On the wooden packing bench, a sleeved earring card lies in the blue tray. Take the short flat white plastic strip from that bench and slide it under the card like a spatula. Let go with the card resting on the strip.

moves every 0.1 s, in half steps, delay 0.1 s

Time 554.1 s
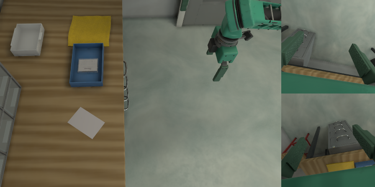C562 R543674452503600501506501400104e616647503 L568678373499600499505499400104e652644406

hold
B500503500
B500511500
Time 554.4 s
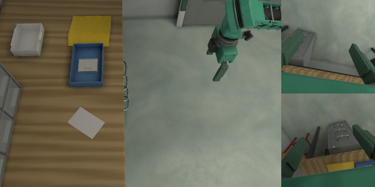C562 R543674452503600501506501400104e616647503 L568678373499600499505499400104e652644406

B500523500
B501535500
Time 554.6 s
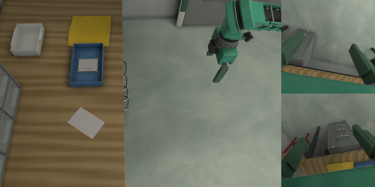C562 R543674449503600501506501400104e616647501 L568678371499600499505499400104e652644404

B501545500
B501553500
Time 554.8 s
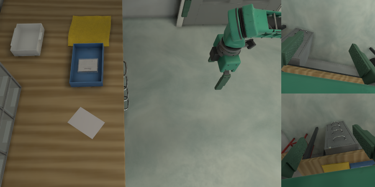C562 R544674441503600501506501400104e616647494 L569678362499600499505499400104e652644397

B501559500
B501563500
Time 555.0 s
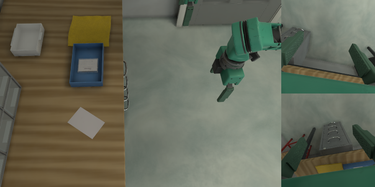C562 R544674428503600501506501400104e617647483 L569678350499600499505499400104e653644385

B501567500
B501566500
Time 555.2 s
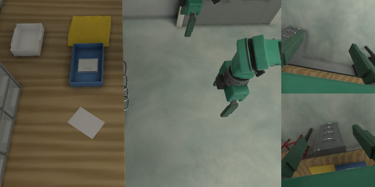C562 R545674414503600501506501400104e617647469 L570678336499600499505499400104e654644372

B501564499
B501561499
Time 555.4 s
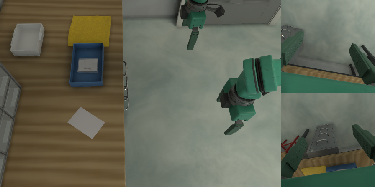C562 R546674400503600501506501400104e618647455 L570678321499600499505499400104e654644357

B501554500
B500546500
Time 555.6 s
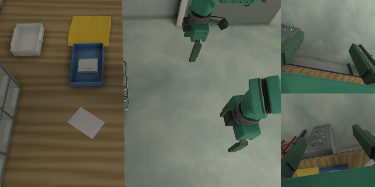C562 R546674387503600501506501400104e618647441 L571678308499600499505499400104e655644344

B500537500
B500527500
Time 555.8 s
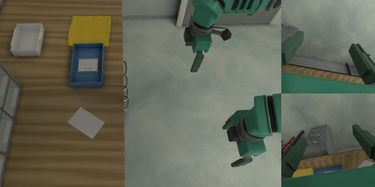C562 R547674377503600501506501400104e619647431 L571678298499600499505499400104e655644333

B501515500
hold
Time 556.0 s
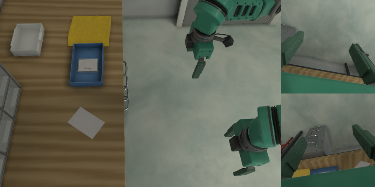C562 R547674372503600501506501400104e619647424 L572678293499600499505499400104e656644327

hold
hold
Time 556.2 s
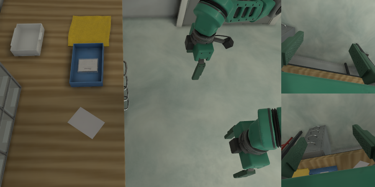C562 R547674372503600501506501400104e619647423 L571678293499600499505499400104e655644326

hold
hold
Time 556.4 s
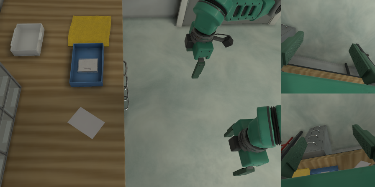C562 R547674372503600501506501400104e619647423 L571678294499600499505499400104e655644326

hold
hold
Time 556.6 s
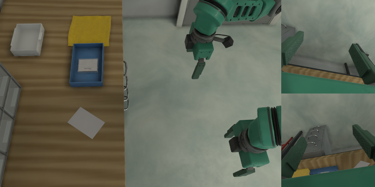C562 R547674372503600501506501400104e619647423 L571678293499600499505499400104e655644326

hold
L492498501498508501500
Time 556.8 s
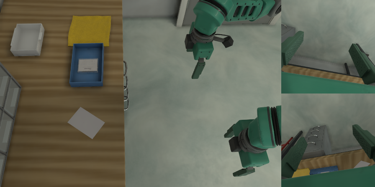C562 R547674372503600501506501400104e619647423 L571678293499600499505499400104e655644326

L481494506497520503495
L460488513496540506500
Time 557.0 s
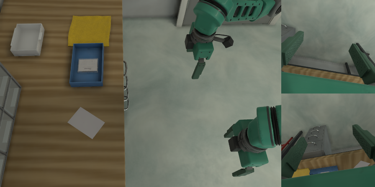C562 R547674372503600501506501400104e619647423 L571678293499600499503499400104e655644326

L442484516493558509488
L421480523490578513500
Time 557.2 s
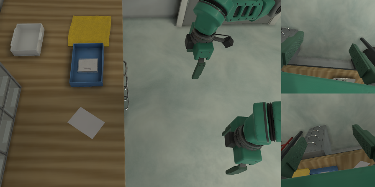C562 R547674372503600501506501400104e619647423 L566676295496600497486497401104e654644325

L406476529487592514484
L397474533486602517500
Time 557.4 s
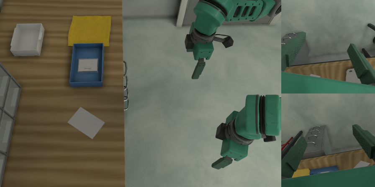C562 R547674372503600501506501400104e619647423 L559675297491600496459492409091e650644324

L395470534486604517493
L399470534482604514500
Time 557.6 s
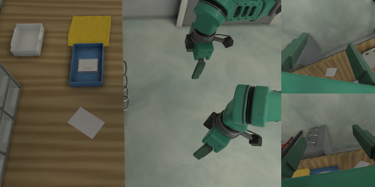C562 R547674372502600501506501400104e619647423 L548672301484599495431485430085e645644323

L399468534475602513492e449482498
L397470533470602515500e451482501
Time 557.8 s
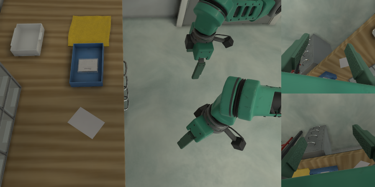C562 R547674372502600501506501400104e619647423 L539669304478597495411478459078e639643322

L397472533467602514492e451484501
L397472533465600515500e447486503
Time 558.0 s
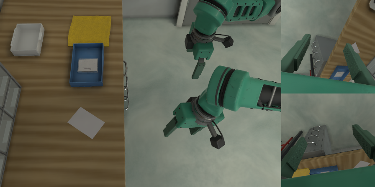C562 R547674372502600501506501400104e619646423 L528666307472596493404471495072e634641322

L395468534462600514492e447482503
L395470534460600513500e446480506
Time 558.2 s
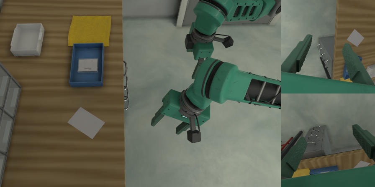C562 R547674372502600501506501400104e619646423 L518663310465594493410469531066e628639322

L395474534455596513494e442478507
Re500502500 L395474534451594512500e446476510
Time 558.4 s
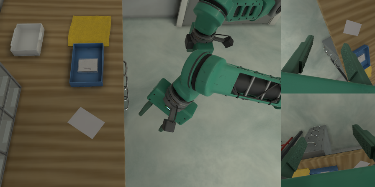C562 R547674372502600501506501400104e619646423 L510661312461592493422471556061e623637323

L396472531446592512496
L397470533444592511500
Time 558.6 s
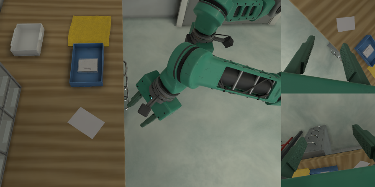C562 R547674372502600501506501400104e619646423 L500659315455589492446480582057e617634324

L398470535442590512497
L398468537441590510500
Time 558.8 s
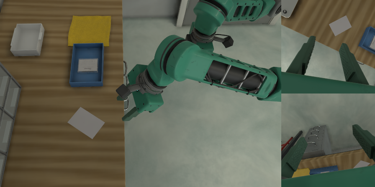C562 R547674372502600501506501400104e619647423 L487655319448585490483501599052e611631325

L400470536439586509500
L399466534432584509500
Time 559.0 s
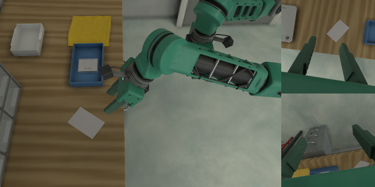C562 R547674372502600501506501400104e619647423 L479653322444582490506516599050e605628326

L399466534428580509500
L401464533426578510500
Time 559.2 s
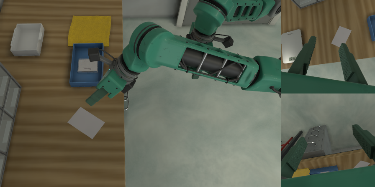C562 R547674372502600501506501400104e619647423 L469649326439578489532538587050e599624328

L404466530430572508500
L413472526438564507500
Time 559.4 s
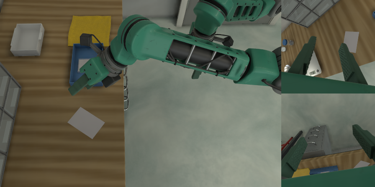C562 R547674372502600501506501400104e619647423 L459646329433573487552558563050e594619330

L427478522449554507500
L450488515463538505500
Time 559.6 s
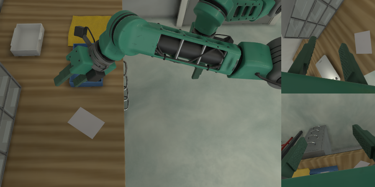C562 R547674372502600501506501400104e619647423 L448642333428568487563572529050e588614331

L471494508476524504500
L486498504
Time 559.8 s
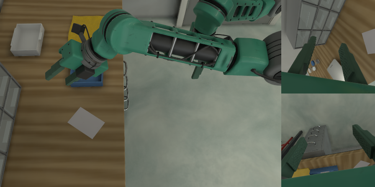C562 R547674372502600501506501400104e619647423 L444641335426566488564575513050e585610332

L496500500496504502500
hold
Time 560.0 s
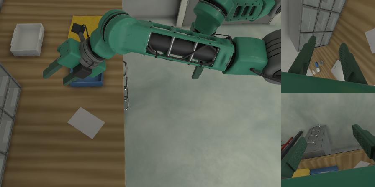C562 R547674372503600501506501400104e619647423 L443641335425565488564576509050e584609332

hold
hold
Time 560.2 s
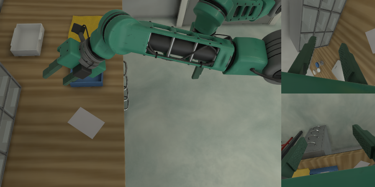C562 R547674372503600501506501400104e619647423 L442641335425565488564576508050e584610332

R500502500e497504499 L500502500e497498499
R500508500e497510499 L500510500e497506499
R500520500e500520500 L500520500e497518499
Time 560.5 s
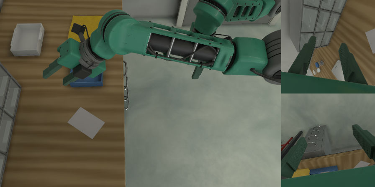C562 R547674372503600501506501400104e619647423 L442641335425565488564576508050e584609332

R500530500e501528502 L500530500e500528500
R500540500e503536501 L500538500e500534500
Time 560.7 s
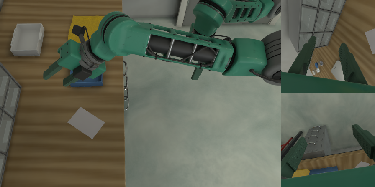C562 R547675372503600501506501400104e619648423 L442642335425565488564576508050e584611332

R500544500e501540502 L500546500e500538500
R500546500e501544502 L500546500e500540500
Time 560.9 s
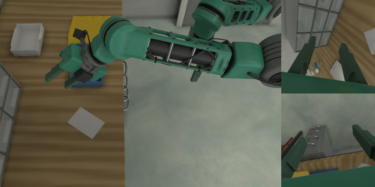C562 R547679372503600501506501400104e619652423 L442646335425565488564576509050e584614332

R500542500e500542500 L500542500e500542500
R500540500e500542500 L500538500e500542500
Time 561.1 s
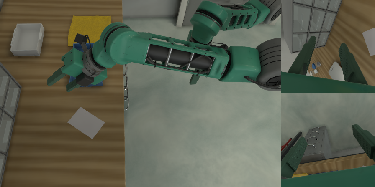C562 R547684372503600501506501400104e619656423 L442651335425565488564576509050e584618332

R500540500e500542500 L500542500e500542500
R500540500e500542500 L500540500e500542500
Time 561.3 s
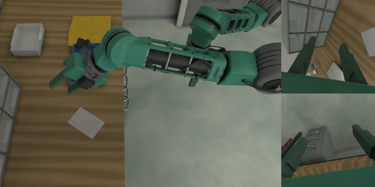C562 R547688372503600501506501400104e619660423 L442655335425565488564576509050e584623332

R500542500e500542500 L500544500e500542500
R500542500e500542500 L500540500e500542500
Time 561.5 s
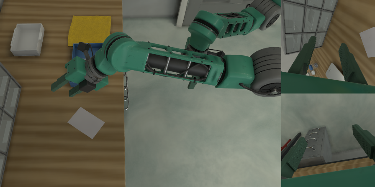C562 R547691372503600501506501400104e619665423 L442658335425565488564576508050e584627332

R500542500e500542500 L500542500e500542500
R500540500e500540500 L500540500e500542500
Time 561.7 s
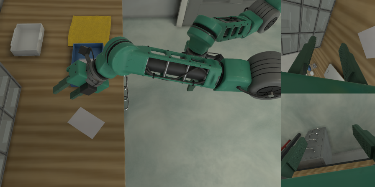C562 R547697372503600501506501400104e619669423 L442664335425565488564576508050e584631332

R500540500e500540500 L500540500e500540500
R500540500e500540500 L500540500e500540500
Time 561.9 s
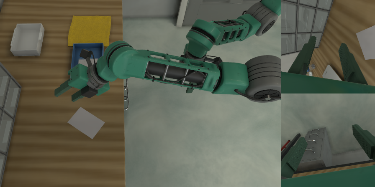C562 R547700372503600501506501400104e619673423 L442667335425565488564576509050e584635332

R500540500e500540500 L500540500e500540500
R500540500e500540500 L500542500e500540500
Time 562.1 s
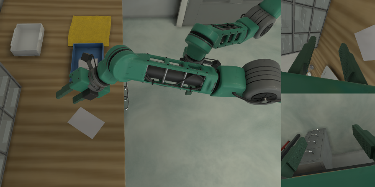C562 R547705372503600501506501400104e619677423 L442672335425565488564576508050e584639332

R500540500e500540500 L500540500e500540500
R500540500e500540500 L500540500e500540500
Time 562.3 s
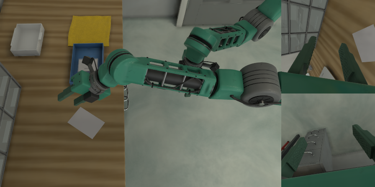C562 R547709372503600501506501400104e619681423 L442676335425565488564576508050e584643332

R500540500e500540500 L500538500e500540500
R500540500e500540500 L500540500e500540500
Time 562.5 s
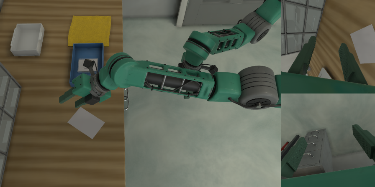C562 R547713372503600501506501400104e619685423 L442680335425565488564576508050e584647332

R500540500e500540500 L500538500e500540500
R500540500e500540500 L500540500e500540500
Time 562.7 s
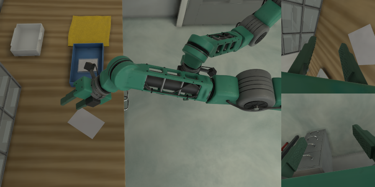C562 R547717372503600501506501400104e619689423 L442684335425565488564576508050e584651332

R500538500e500540500 L500538500e500540500
R500540500e500540500 L500540500e500540500
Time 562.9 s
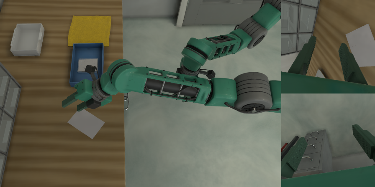C562 R547721372503600501506501400104e619693423 L442688335425565488564576508050e584655332

R498538501e500538500 L500538500e500538500
R500538500e500538500 L500538500e500538500
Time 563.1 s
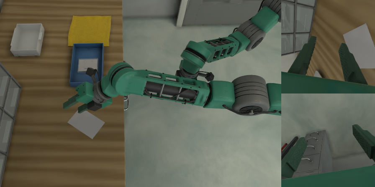C562 R547725372503600501506501400104e619697423 L442692335425565488564576508050e584659332

R500536500e500538500 L500538500e500538500
R500534500e500536500 L500534500e500538500
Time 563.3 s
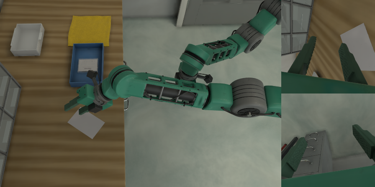C562 R547728372503600501506501400104e619701423 L442695335425565488564576508050e584663332

R500526500e497530499 L500526500e497532499
R500514500e497518499 L500514500e497520499
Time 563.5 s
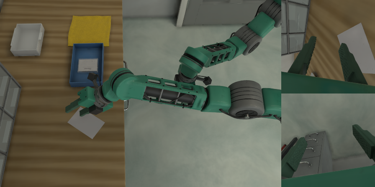C562 R547731372503600501506501400104e619704423 L442698335425565488564576508050e584667332

Re497508499 Le497508499
hold
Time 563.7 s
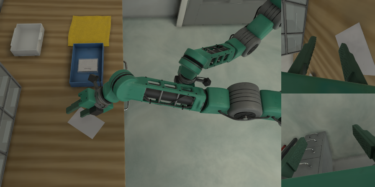C562 R547734372503600501506501400104e619707423 L443701335425565488564576508050e584669332

hold
hold
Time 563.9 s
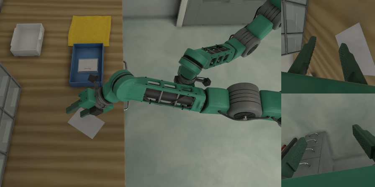C562 R547734372503600501506501400104e619707423 L442701335425565488564576508050e584669332

L498506501
L494514502
L489526505
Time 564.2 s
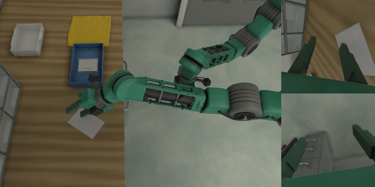C562 R547734372503600501506501400104e619707423 L442701335425565488564576508050e584669332

L486536508
L488538507
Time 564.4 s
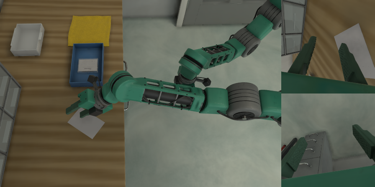C562 R547734372503600501506501400104e619707423 L441703335425565488564576508050e583669332

L492532506
L496524502
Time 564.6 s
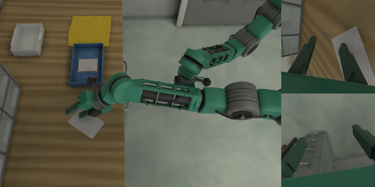C562 R547734372503600501506501400104e619707423 L440707336425565488564576508050e582669332

L502520499
L510512498500496500500
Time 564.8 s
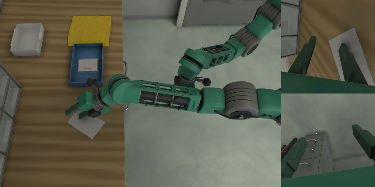C562 R547734372503600501506501400104e619707423 L439709336425565488564576509050e581669333

L523508497499492498500
L542508497499486498500
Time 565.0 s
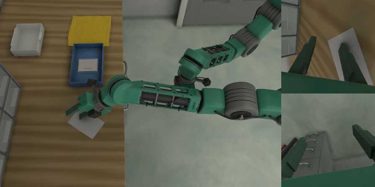C562 R547734372503600501506501400104e619707423 L440710336424564488564577509049e582670333

L557506495499480498500
L565506494502476499500
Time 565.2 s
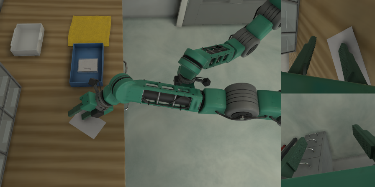C562 R546734372503600501506501400104e619707423 L443710336425565484564576511050e585673333

L565506494502476499500
L565508494499476498500
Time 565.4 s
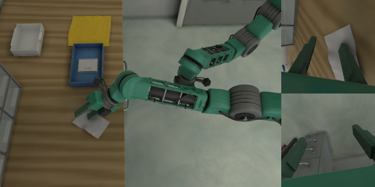C562 R547734372503600501506501400104e619707423 L449710335427564479562576517049e589677334

L564506492499476498500
L564506492499476498500
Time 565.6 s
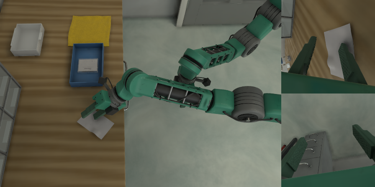C562 R547734372503600501506501400104e619707423 L455710335428565474561576521049e593681335

L563506495499476498500
L550506496499480498500
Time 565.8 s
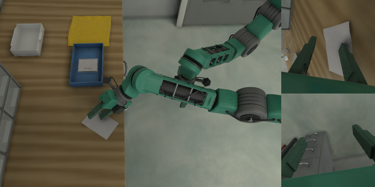C562 R546734372503600501506501400104e619707423 L461710334431565468559576526049e597683336

L536506498500486500500
L521506498500492500500
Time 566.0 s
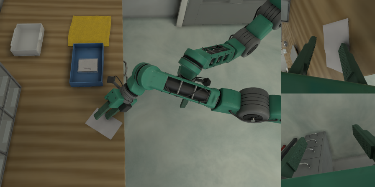C562 R547734372503600501506501400104e619707423 L466710334433565463557576530049e600685336

hold
hold
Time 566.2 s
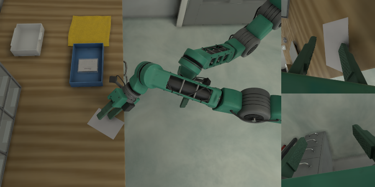C562 R546734372503600501506501400104e619707423 L468710334434564461556577532049e601686337

hold
L502498499
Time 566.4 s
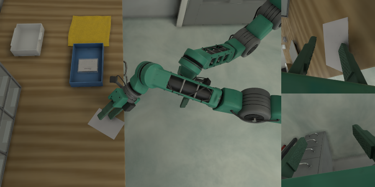C562 R547734372503600501506501400104e619707423 L469710334434564461556576532049e601686337

L499490498499502498500
L488486497499512498500
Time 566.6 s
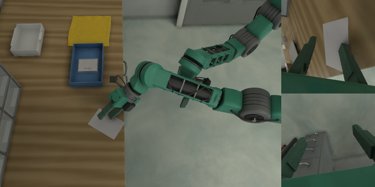C562 R547734372503600501506501400104e619707423 L469710334434565461556576532050e601686337

L475486493500524500500
L466492493500532500500
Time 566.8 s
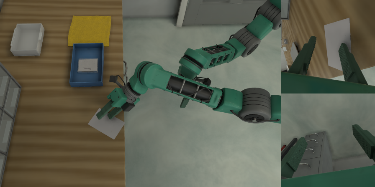C562 R547734372503600501506501400104e619707423 L467708333433565464558576529050e601685336

L467498494500534500500
L468502496500534500500
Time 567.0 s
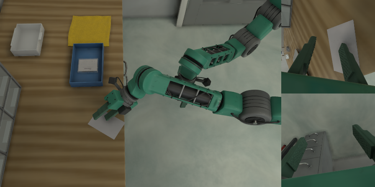C562 R547734372503600501506501400104e619707423 L464708333429565472561576522050e601685334

L474508496501528502500
L483514496501518502500
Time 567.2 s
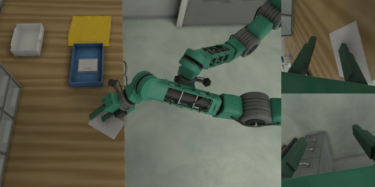C562 R547734372503600501506501400104e619707423 L462708332427565478563576517050e600685332

L495518498
L507514501
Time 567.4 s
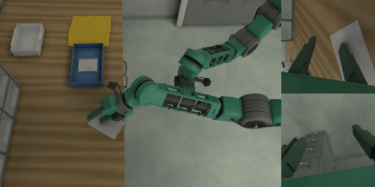C562 R547734372503600501506501400104e619707423 L460710332426565484564576512050e599685331

L516508502
L531508502
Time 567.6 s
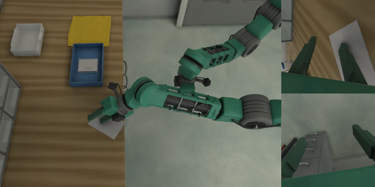C562 R546734372503600501506501400104e619707423 L460710332425564484563577512049e600686331

L545506503
L551506502
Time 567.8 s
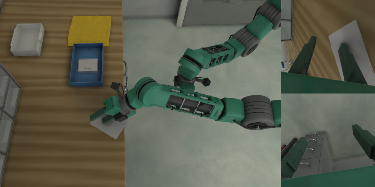C562 R546734372503600501506501400104e619707423 L462710332425564484563577512049e602687330

L549508503
L536506502
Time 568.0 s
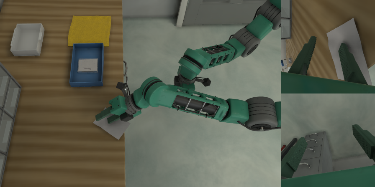C562 R547734372503600501506501400104e619707423 L468710332425564484563577512050e606690330

L524508501
L513508501
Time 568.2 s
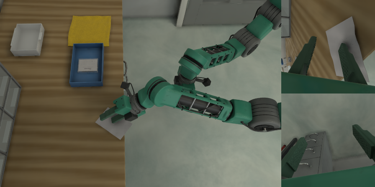C562 R547734372503600501506501400104e619707423 L471710332425564484563577512049e610692330

hold
hold
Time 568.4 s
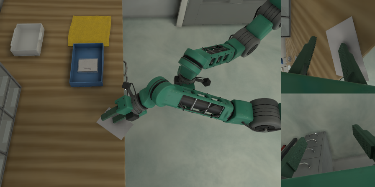C562 R546734372503600501506501400104e619707423 L472710332425564484563577512049e611692330

hold
L507506501
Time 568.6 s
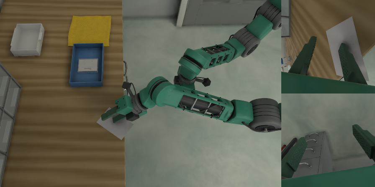C562 R546734372503600501506501400104e619707423 L472710332425564484563577512049e611692330

L513506501
L515508500
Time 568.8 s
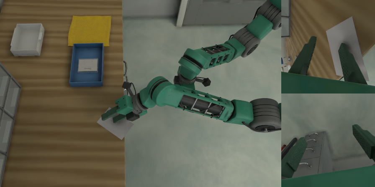C562 R546734372503600501506501400104e619707423 L472710332425564484563577512049e611692330

L515508500
hold
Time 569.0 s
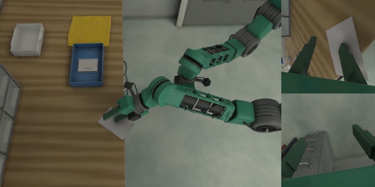C562 R547734372503600501506501400104e619707423 L474710333425564484563577512049e612693330

hold
hold
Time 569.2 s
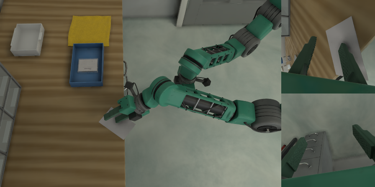C562 R547734372503600501506501400104e619707423 L474710333425564484563577512049e613693330

L509496496498502501500
L520488491495502504500
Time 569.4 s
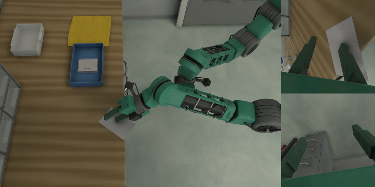C562 R546734372503600501506501400104e619707423 L474710333425564484563577512049e613693330

L543486477490506513500
L563488464484510524500
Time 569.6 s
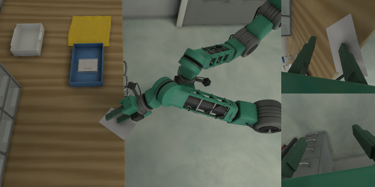C562 R547734372503600501506501400104e619707423 L477709332423562484562578509050e615694329

L581494455478512531500
L586498457476514534500
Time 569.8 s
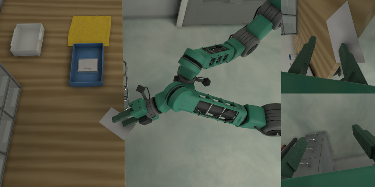C562 R546734372503600501506501400104e619707423 L484708328418554484555584502050e624698328

Re500502500 L569522468476514534500e622530485
R498500501 L543550484477512532500
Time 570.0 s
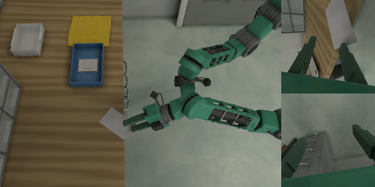C562 R547734372503600501506501400104e619707423 L493708324411543484544589492050e637703326

L507560501482510525500
L479548511488508518500
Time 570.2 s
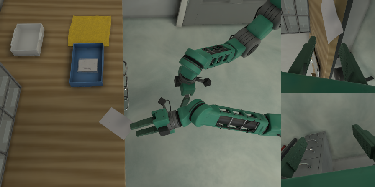C562 R547734372503600501506501400104e619707423 L496714323407533484535592484050e647705325

L456520519494504511500
L448502520498502505460
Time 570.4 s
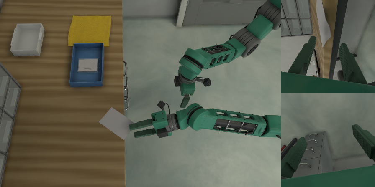C562 R547734372503600501506501400104e619707423 L493718324405527486530593480050e648707325

L458486518499500503460
L475482513500500500460
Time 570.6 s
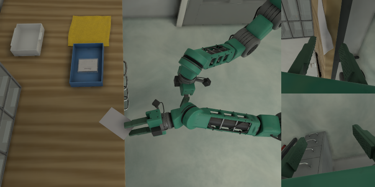C562 R547734372503600501506501400104e619707423 L489718326404526486528594479050e643708325

hold
L499494503500500500460
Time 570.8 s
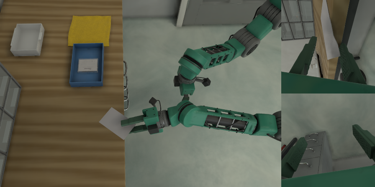C562 R546734372502600501506501400104e619707423 L486716327404526486528594479044e640707326

L500500500500500500460
hold
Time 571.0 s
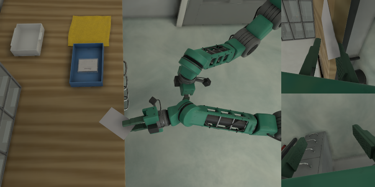C562 R547734372503600501506501400104e619707423 L486716327404526486528594479031e640707326

hold
hold
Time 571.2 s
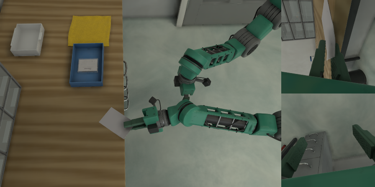C562 R547734372503600501506501400104e619707423 L486715327404526486528594479009e640707326

hold
hold
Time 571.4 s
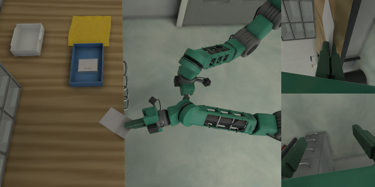C562 R547734372503600501506501400104e619707423 L486715327404525486528594479001e640707326

hold
R494494507501498502460 L500494500502502499500
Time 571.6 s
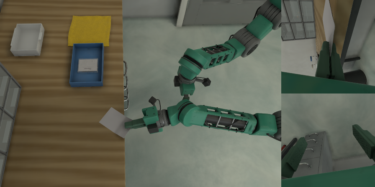C562 R547734372503600501506501400104e619707423 L486715327404525486528594479001e640707326

R485488515500494504460 L497480503503504503500
R469478530499488509460 L493450509508506509500
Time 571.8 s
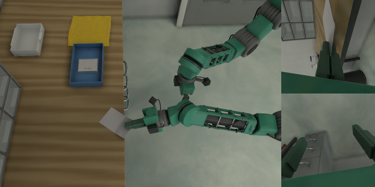C562 R546733373502600501507501400104e619707423 L486714327404526487528594480001e640707326

R455468543501482513500 L484428518513508516500
R438454559501476517460 L468412533519512524500
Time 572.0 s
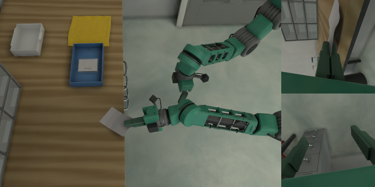C562 R544732375500600501510501400096e619707424 L485711328403524489525595481001e639706326

R425444569502470519460 L454408550525516528500
R416438577500468522460 L444412563529520531500
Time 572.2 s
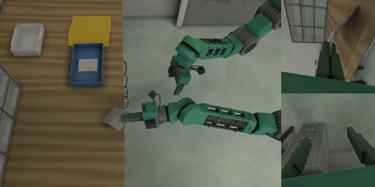C562 R536726382492600501520502402075e617706425 L482700332401514495515598488001e638706326

R417440577503468523460 L439418567530518531500
R440456558503476516460 L451446549520514522500
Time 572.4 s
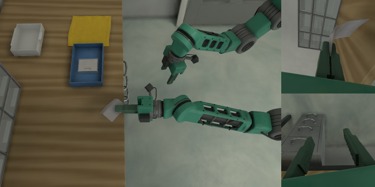C562 R528720389485599500531504405064e615705426 L476691338400504503504600498000e633705326

R467476534502486510460 L469470530509510511500
R483488516502494506460 L489488515502508506500
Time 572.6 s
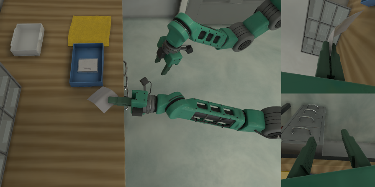C562 R522715395480598499538507408050e613704428 L471686343400497506497600504001e627704327

R488490512502494506460 L494490511502508504500
R486490513502494504463 L493492514503510501500
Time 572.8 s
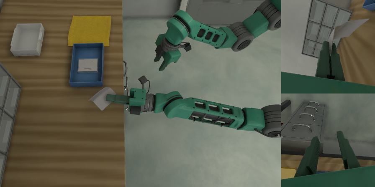C562 R521714396478598499540508409033e612704428 L470685344400495508495600505001e626700328

R483490516502494504500 L489488515501510502500
R481490517500496504500 L487488516501510502500e485416500
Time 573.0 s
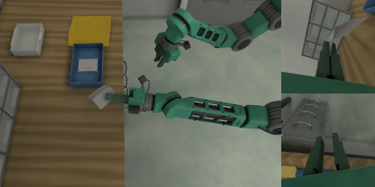C562 R519713397477597499542509410015e611703429 L469684345401494510494600506001e625692328

R485490515501494506500 L488490518501510502500e483464501
R487490514502494506500 L488492518503508501500
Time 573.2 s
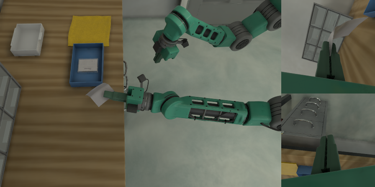C562 R517712399476597499543510410000e610703429 L468683347401493514494600506001e624682328

R485486515502494506500 L487490516503508503500
R481488517502494504500 L487490514502508504500
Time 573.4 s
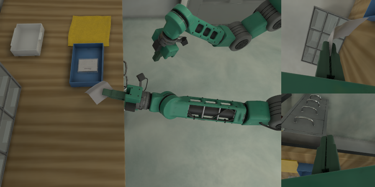C562 R516711400474596499545511411000e610704429 L467682348402492516493600507001e622681328

R473484523502490506500 L481490521496514502500e476486499
R465478530504488509500 L476492530493520499500e467484499
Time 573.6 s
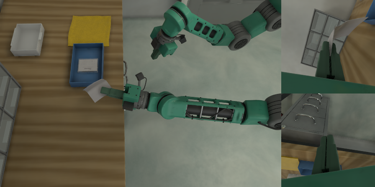C562 R515710401473596499546512412000e609703430 L466682349402491518492599508001e620679328

R459476537505486513500 L471500534490524496500e460484498
R456472540505484513500e492498506 L470502537487524495500e458484498
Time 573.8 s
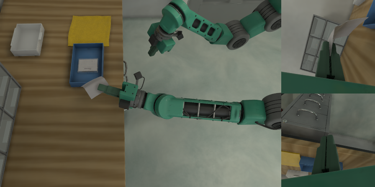C562 R511708404470595499549514414000e607703430 L463680352403491525493600506001e617678328

R443466550506480515500e492494508 L467504545482530493500e446484497
R422456568510474519500e488486512 L462506553476540491500e428478494
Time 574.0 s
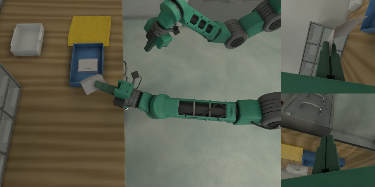C562 R506705409465594499554519418000e606702431 L460681357406495535495600501001e613677328

R401454568515470524500e482484514 L459512557470546487500e414470493
R387456551517468525500e461460516 L458512555470546487500e408466494
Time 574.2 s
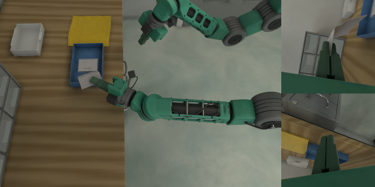C562 R501702414460592499559525423000e603700433 L457681361411499545497600495001e606675327

R380468519520468526500e457456505 L465510545473540488500e413462496
R376484485520470526500e452464490 L474508531479530492500
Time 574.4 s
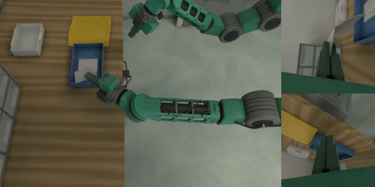C562 R487696420451587499565536434000e599696435 L451683368421511560500599483001e597672327

R376498459522472526500 L484504520487520495500
R374506445522474526500
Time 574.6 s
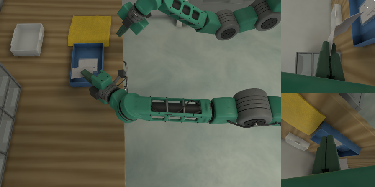C562 R474695418444583500568546443000e594692434 L449683370427517567501597476001e590668326

R376506444519476524500 L499498503
R383510445518478523500 L501502502499500498500
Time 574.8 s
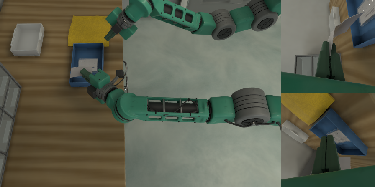C562 R462696412437578501569556453000e588689432 L448683371429518568501597475001e587666326

R400518454518482521500
R430534463511488515500
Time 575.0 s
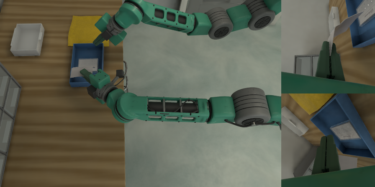C562 R451697407432573501568563462000e583684429 L448683371429519568501597475001e587666326

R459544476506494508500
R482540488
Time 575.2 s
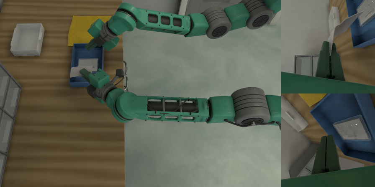C562 R445700404429571501566567466000e580681427 L448683371429519568501597475001e587666326

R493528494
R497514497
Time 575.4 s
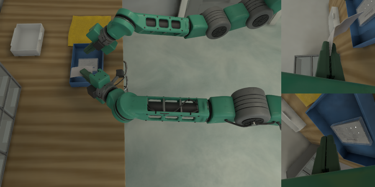C562 R443704403429570501566568467000e579681427 L448683371429519568502597475001e587666326

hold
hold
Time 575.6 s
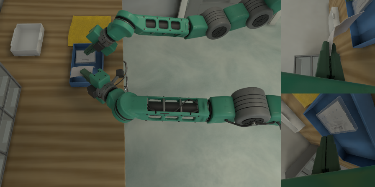C562 R443705403428570501566568467000e579681427 L448683371429519568502597475001e587666326

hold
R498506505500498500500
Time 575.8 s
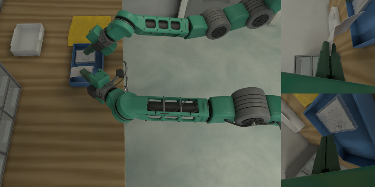C562 R443705403428570501566568467000e579681427 L448683371429519568502597475001e587666326

R492512512
R485524522498496501500
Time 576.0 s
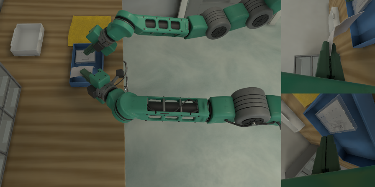C562 R443705403428570501566568468000e579681427 L448683371429519568502597475001e587666326

R479530528498496501500
R479534528500496500500 L500500500
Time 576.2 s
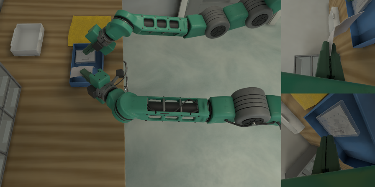C562 R441708406428570499566568468000e578681428 L448683371429519568501597475001e587666326

R483528522
R489524511500498500500
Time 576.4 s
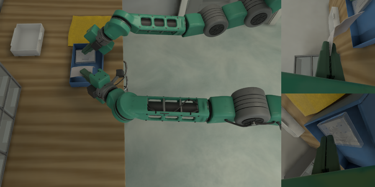C562 R439711408428570499566568469000e577681429 L448683371429519568502597475001e587666326

R496522502e499498503 Le502512499
R501510493
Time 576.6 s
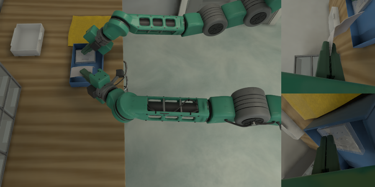C562 R438713409428570498567568469000e577681430 L448683371429519568501597475001e587666326

R506512484
R511512469
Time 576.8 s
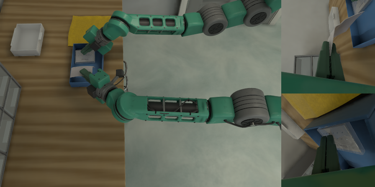C562 R438713409428569498566568469000e577680430 L448683371429519568501597475001e587667326

R516512456
R519512453
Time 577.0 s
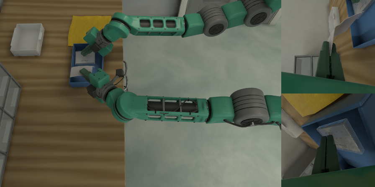C562 R438713406428569498566568469000e577680429 L448683371429519568501597475001e587667326

R518512455
R513512464
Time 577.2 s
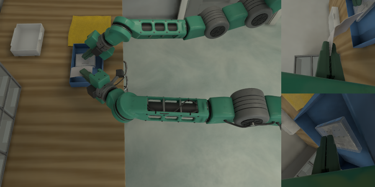C562 R440713402428569498566569469000e578681427 L448683371429519568501597475001e587667326

R511512474
R509504485
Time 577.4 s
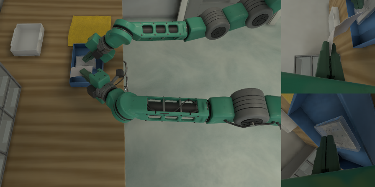C562 R440713399428569498566568470000e578681426 L448683371429519568501597475001e587667326

R507492495
R503480516
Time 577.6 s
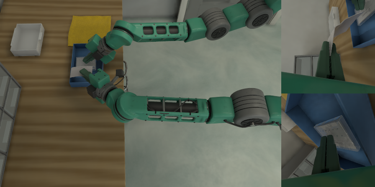C562 R441713398428569498567568469000e579681425 L448683371429519568501597475001e587667326

R500466535
R499470539
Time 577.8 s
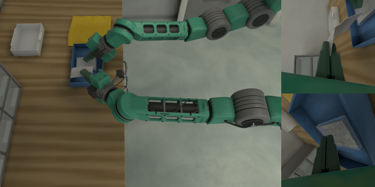C562 R442712398428570498567568469000e578681426 L448683371429519568502597475001e587667326

R501480532
hold
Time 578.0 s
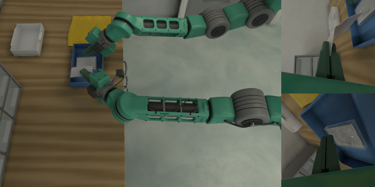C562 R441708404428570498567568469000e579681427 L448683371429519568501597475001e587667326

R502498504
hold
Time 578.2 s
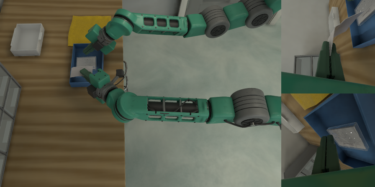C562 R442707405428570498567568469000e579681428 L448683371429519568502597475001e587667326

hold
hold
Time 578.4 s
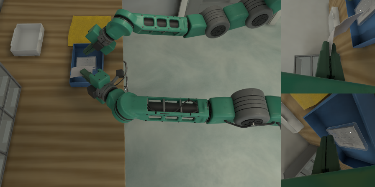C562 R442707405428570498567568469000e579681428 L448683371429519568501597475001e587667326

hold
R498508501 L498510496494500501500
R494518502e500498500 L497520493487498501500e500508500
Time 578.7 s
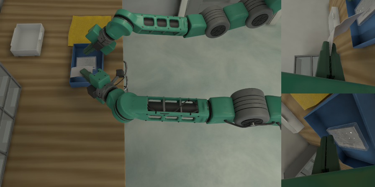C562 R442707405428570498567568469000e579681428 L448683371429519568501597475001e587667326

R493528503500502500500e498500501 L495536487478498499500
R492530501 L496550484471496497500
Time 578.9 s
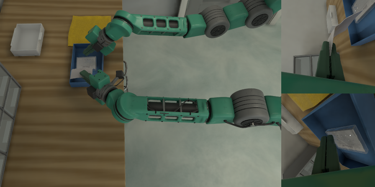C562 R441709405428570498567568469000e578681428 L448686370429522566501595469000e587668326

R496528500 L496552484471496499500
R498518501 L496550491478498499500
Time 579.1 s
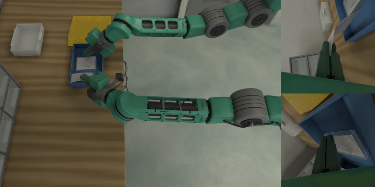C562 R440713405428570499567568469000e578681428 L447691369428530563503591460001e586668326

R500512504 L497546497485500500500
R501514508 L497540503491500499500
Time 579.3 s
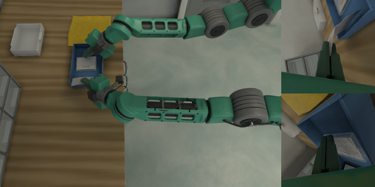C562 R440713405428569499566568469000e578682428 L447696368428534560503588453001e586668327

R501514508 L499532507
R502514510 L499522509
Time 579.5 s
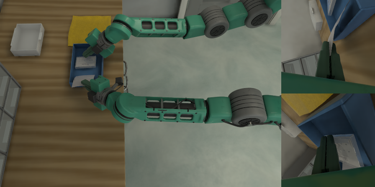C562 R440713406428569499566568469000e578682429 L447699368428536560503587451001e586669327

L501512506
hold
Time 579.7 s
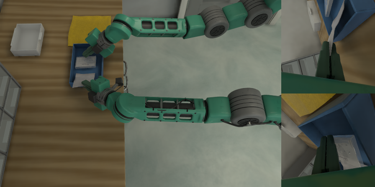C562 R440714407428569498566568469000e578682429 L447701369428536559503587451001e585669327

hold
hold
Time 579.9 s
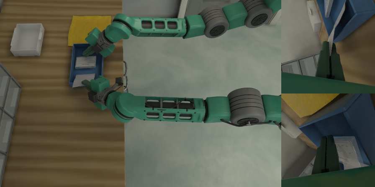C562 R440714407428569498566568469000e578682429 L446701370428536559503587451001e585669328

hold
hold
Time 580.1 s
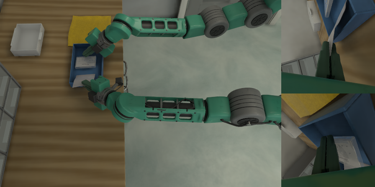C562 R440714407428569498566568469000e578682429 L446702369428536559503587451001e585669328

L501506508498500501500
Re500498500 L500512520497500499500e499510509
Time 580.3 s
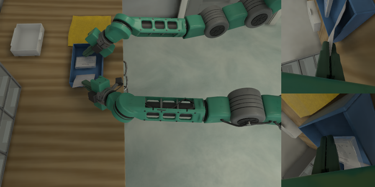C562 R440714407428569498566568469000e578682429 L446702369428536559503587451001e585669328

L500518535493500499500e499514518
Re500502500 L500518546489500500500e497516523
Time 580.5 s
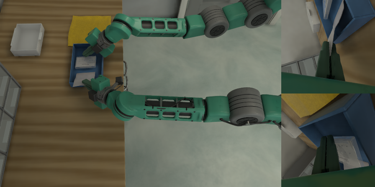C562 R440714407428569498566568469000e578682429 L446703372428537559503586450001e585670328

L499520553485500500500
L496522552480498498500
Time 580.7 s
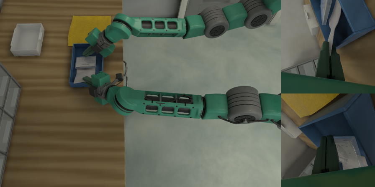C562 R440714407428569498566568469000e578683429 L446705377428539557503584446001e585672330

L497528543473498498500
L500536530469500498500
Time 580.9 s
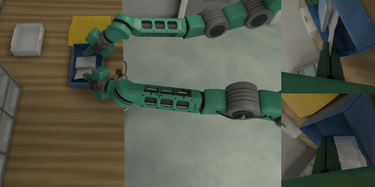C562 R440714407428569498566568469000e578682429 L446707380428543555504581442000e584670333

L501534517472500497500
L500528511477500497500
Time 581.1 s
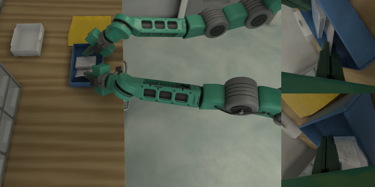C562 R440714407428569498566568469000e578682429 L446711385429550549504573432001e583668336

R504510500 L501516506
R504506498
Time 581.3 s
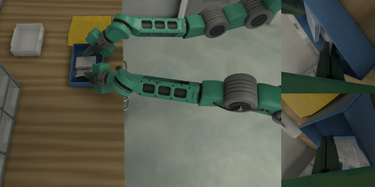C562 R440714407428569498566568469000e578682429 L445713385429554546505568427001e581666338

R503504497
R504500494
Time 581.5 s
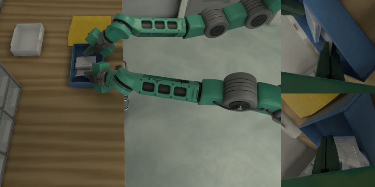C562 R440714407428569499566568469000e578682429 L445713386429554545505568427001e581665338

R504498494
R503496497
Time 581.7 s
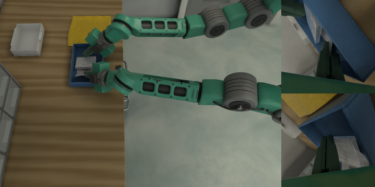C562 R440714406428570499566568469000e578682429 L445713386429554545505568427001e581665339

R501494497
R500492500
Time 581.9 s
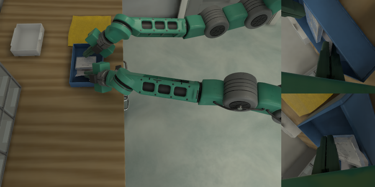C562 R440713406428570499566568469000e578682429 L445713386429554545505568427001e581665339

R500488500
R500484500
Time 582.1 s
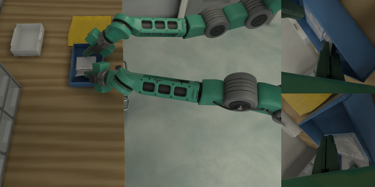C562 R440712406428570499566568469000e578682429 L445713386429554545505568427001e581665339

hold
hold
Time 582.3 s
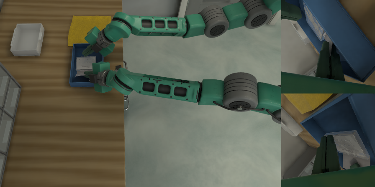C562 R440711406428570499566568469000e578681429 L445713386429554545505568427001e581665339

R503500501
hold
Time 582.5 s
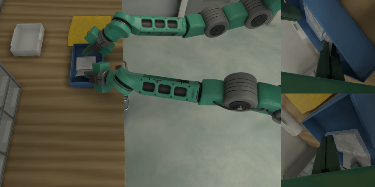C562 R440711406428570499566568469000e578681429 L445713386429554545505568427001e581665339

hold
hold
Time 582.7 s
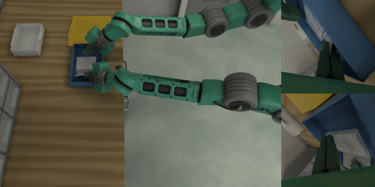C562 R440710406428570499566568469000e578681429 L445713386429554545505568427001e581665339

hold
R501502502
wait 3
R504492498e503488501 L503506501499500498514
R506480499 L503504501499500498506e501498502
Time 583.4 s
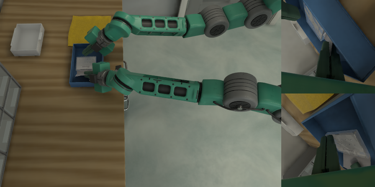C562 R440711406428570499566568469000e578681429 L445713386429554545505568427001e581665339

R509460501 L502502504e503508501
R516448502499500498515 L501500502e504518500
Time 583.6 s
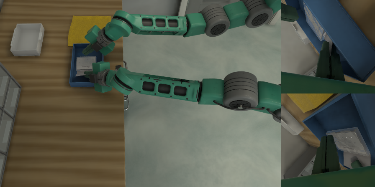C562 R440708406428569499566568469000e578679429 L445713386429554545505568427001e581664339

R529422503 L508494499e510520498
R543418503500500500526 L514484492e521528493
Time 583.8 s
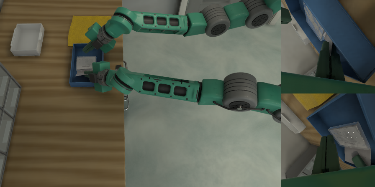C562 R442704406428570499567568469000e579680429 L445713386429554545505568427005e581666339

R549426503 L528472484e537544489
R544442501500500500530e513506501 L540466476500500500508e546548485
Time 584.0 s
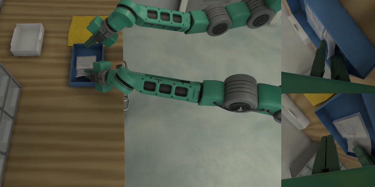C562 R446695407428570498566568469000e581679429 L446711386429554545505568427012e583668338

R532460499 L550452470
R519476498 L550442465500500500515
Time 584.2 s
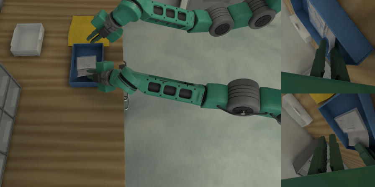C562 R450689407428569498566568469012e583680429 L450708383429555545506568427012e587674337

R508490499 L550440465
L549442466500500500512
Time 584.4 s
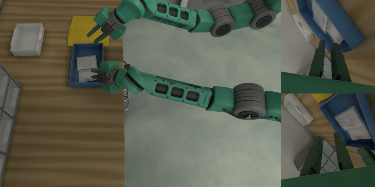C562 R453686407428569498566568469030e584681429 L456703380429554545506568426018e593677335

L537456475
L523472483
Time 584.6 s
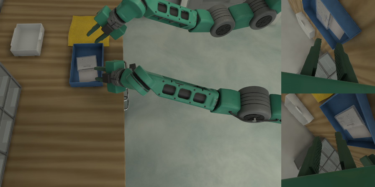C562 R453686407428569498566568469030e584681429 L461697377429554544506567426030e597678333

L510486493500502500500
hold
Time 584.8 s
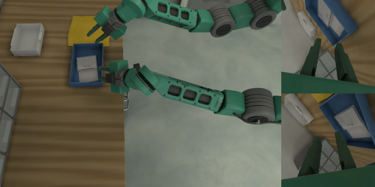C562 R453686406428570498566568469030e584681429 L464694375429554544506568426030e599679332

hold
hold
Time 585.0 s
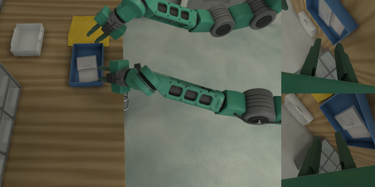C562 R453686407428570498566568469030e584681429 L464693375429554545505567426030e600679332

hold
hold
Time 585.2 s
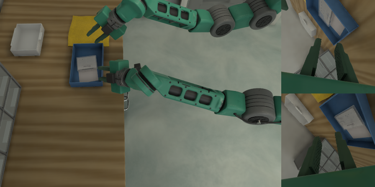C562 R453686407428570498566568469030e584681429 L464693375429554545505567426030e600679332

hold
hold
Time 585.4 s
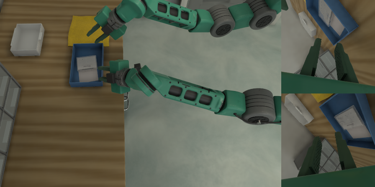C562 R453686407428570498566568469030e584681429 L464693375429554545505567426030e600679332

hold
hold
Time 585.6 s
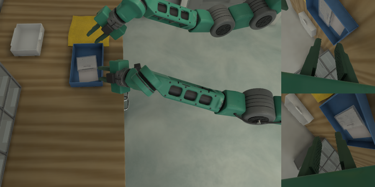C562 R453686407428570498566568469030e584681429 L464693375429554545505567426030e600679332

hold
hold
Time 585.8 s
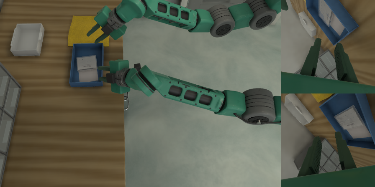C562 R453686407428570498566568469030e584681429 L464693375429554545505567426030e600679332

done
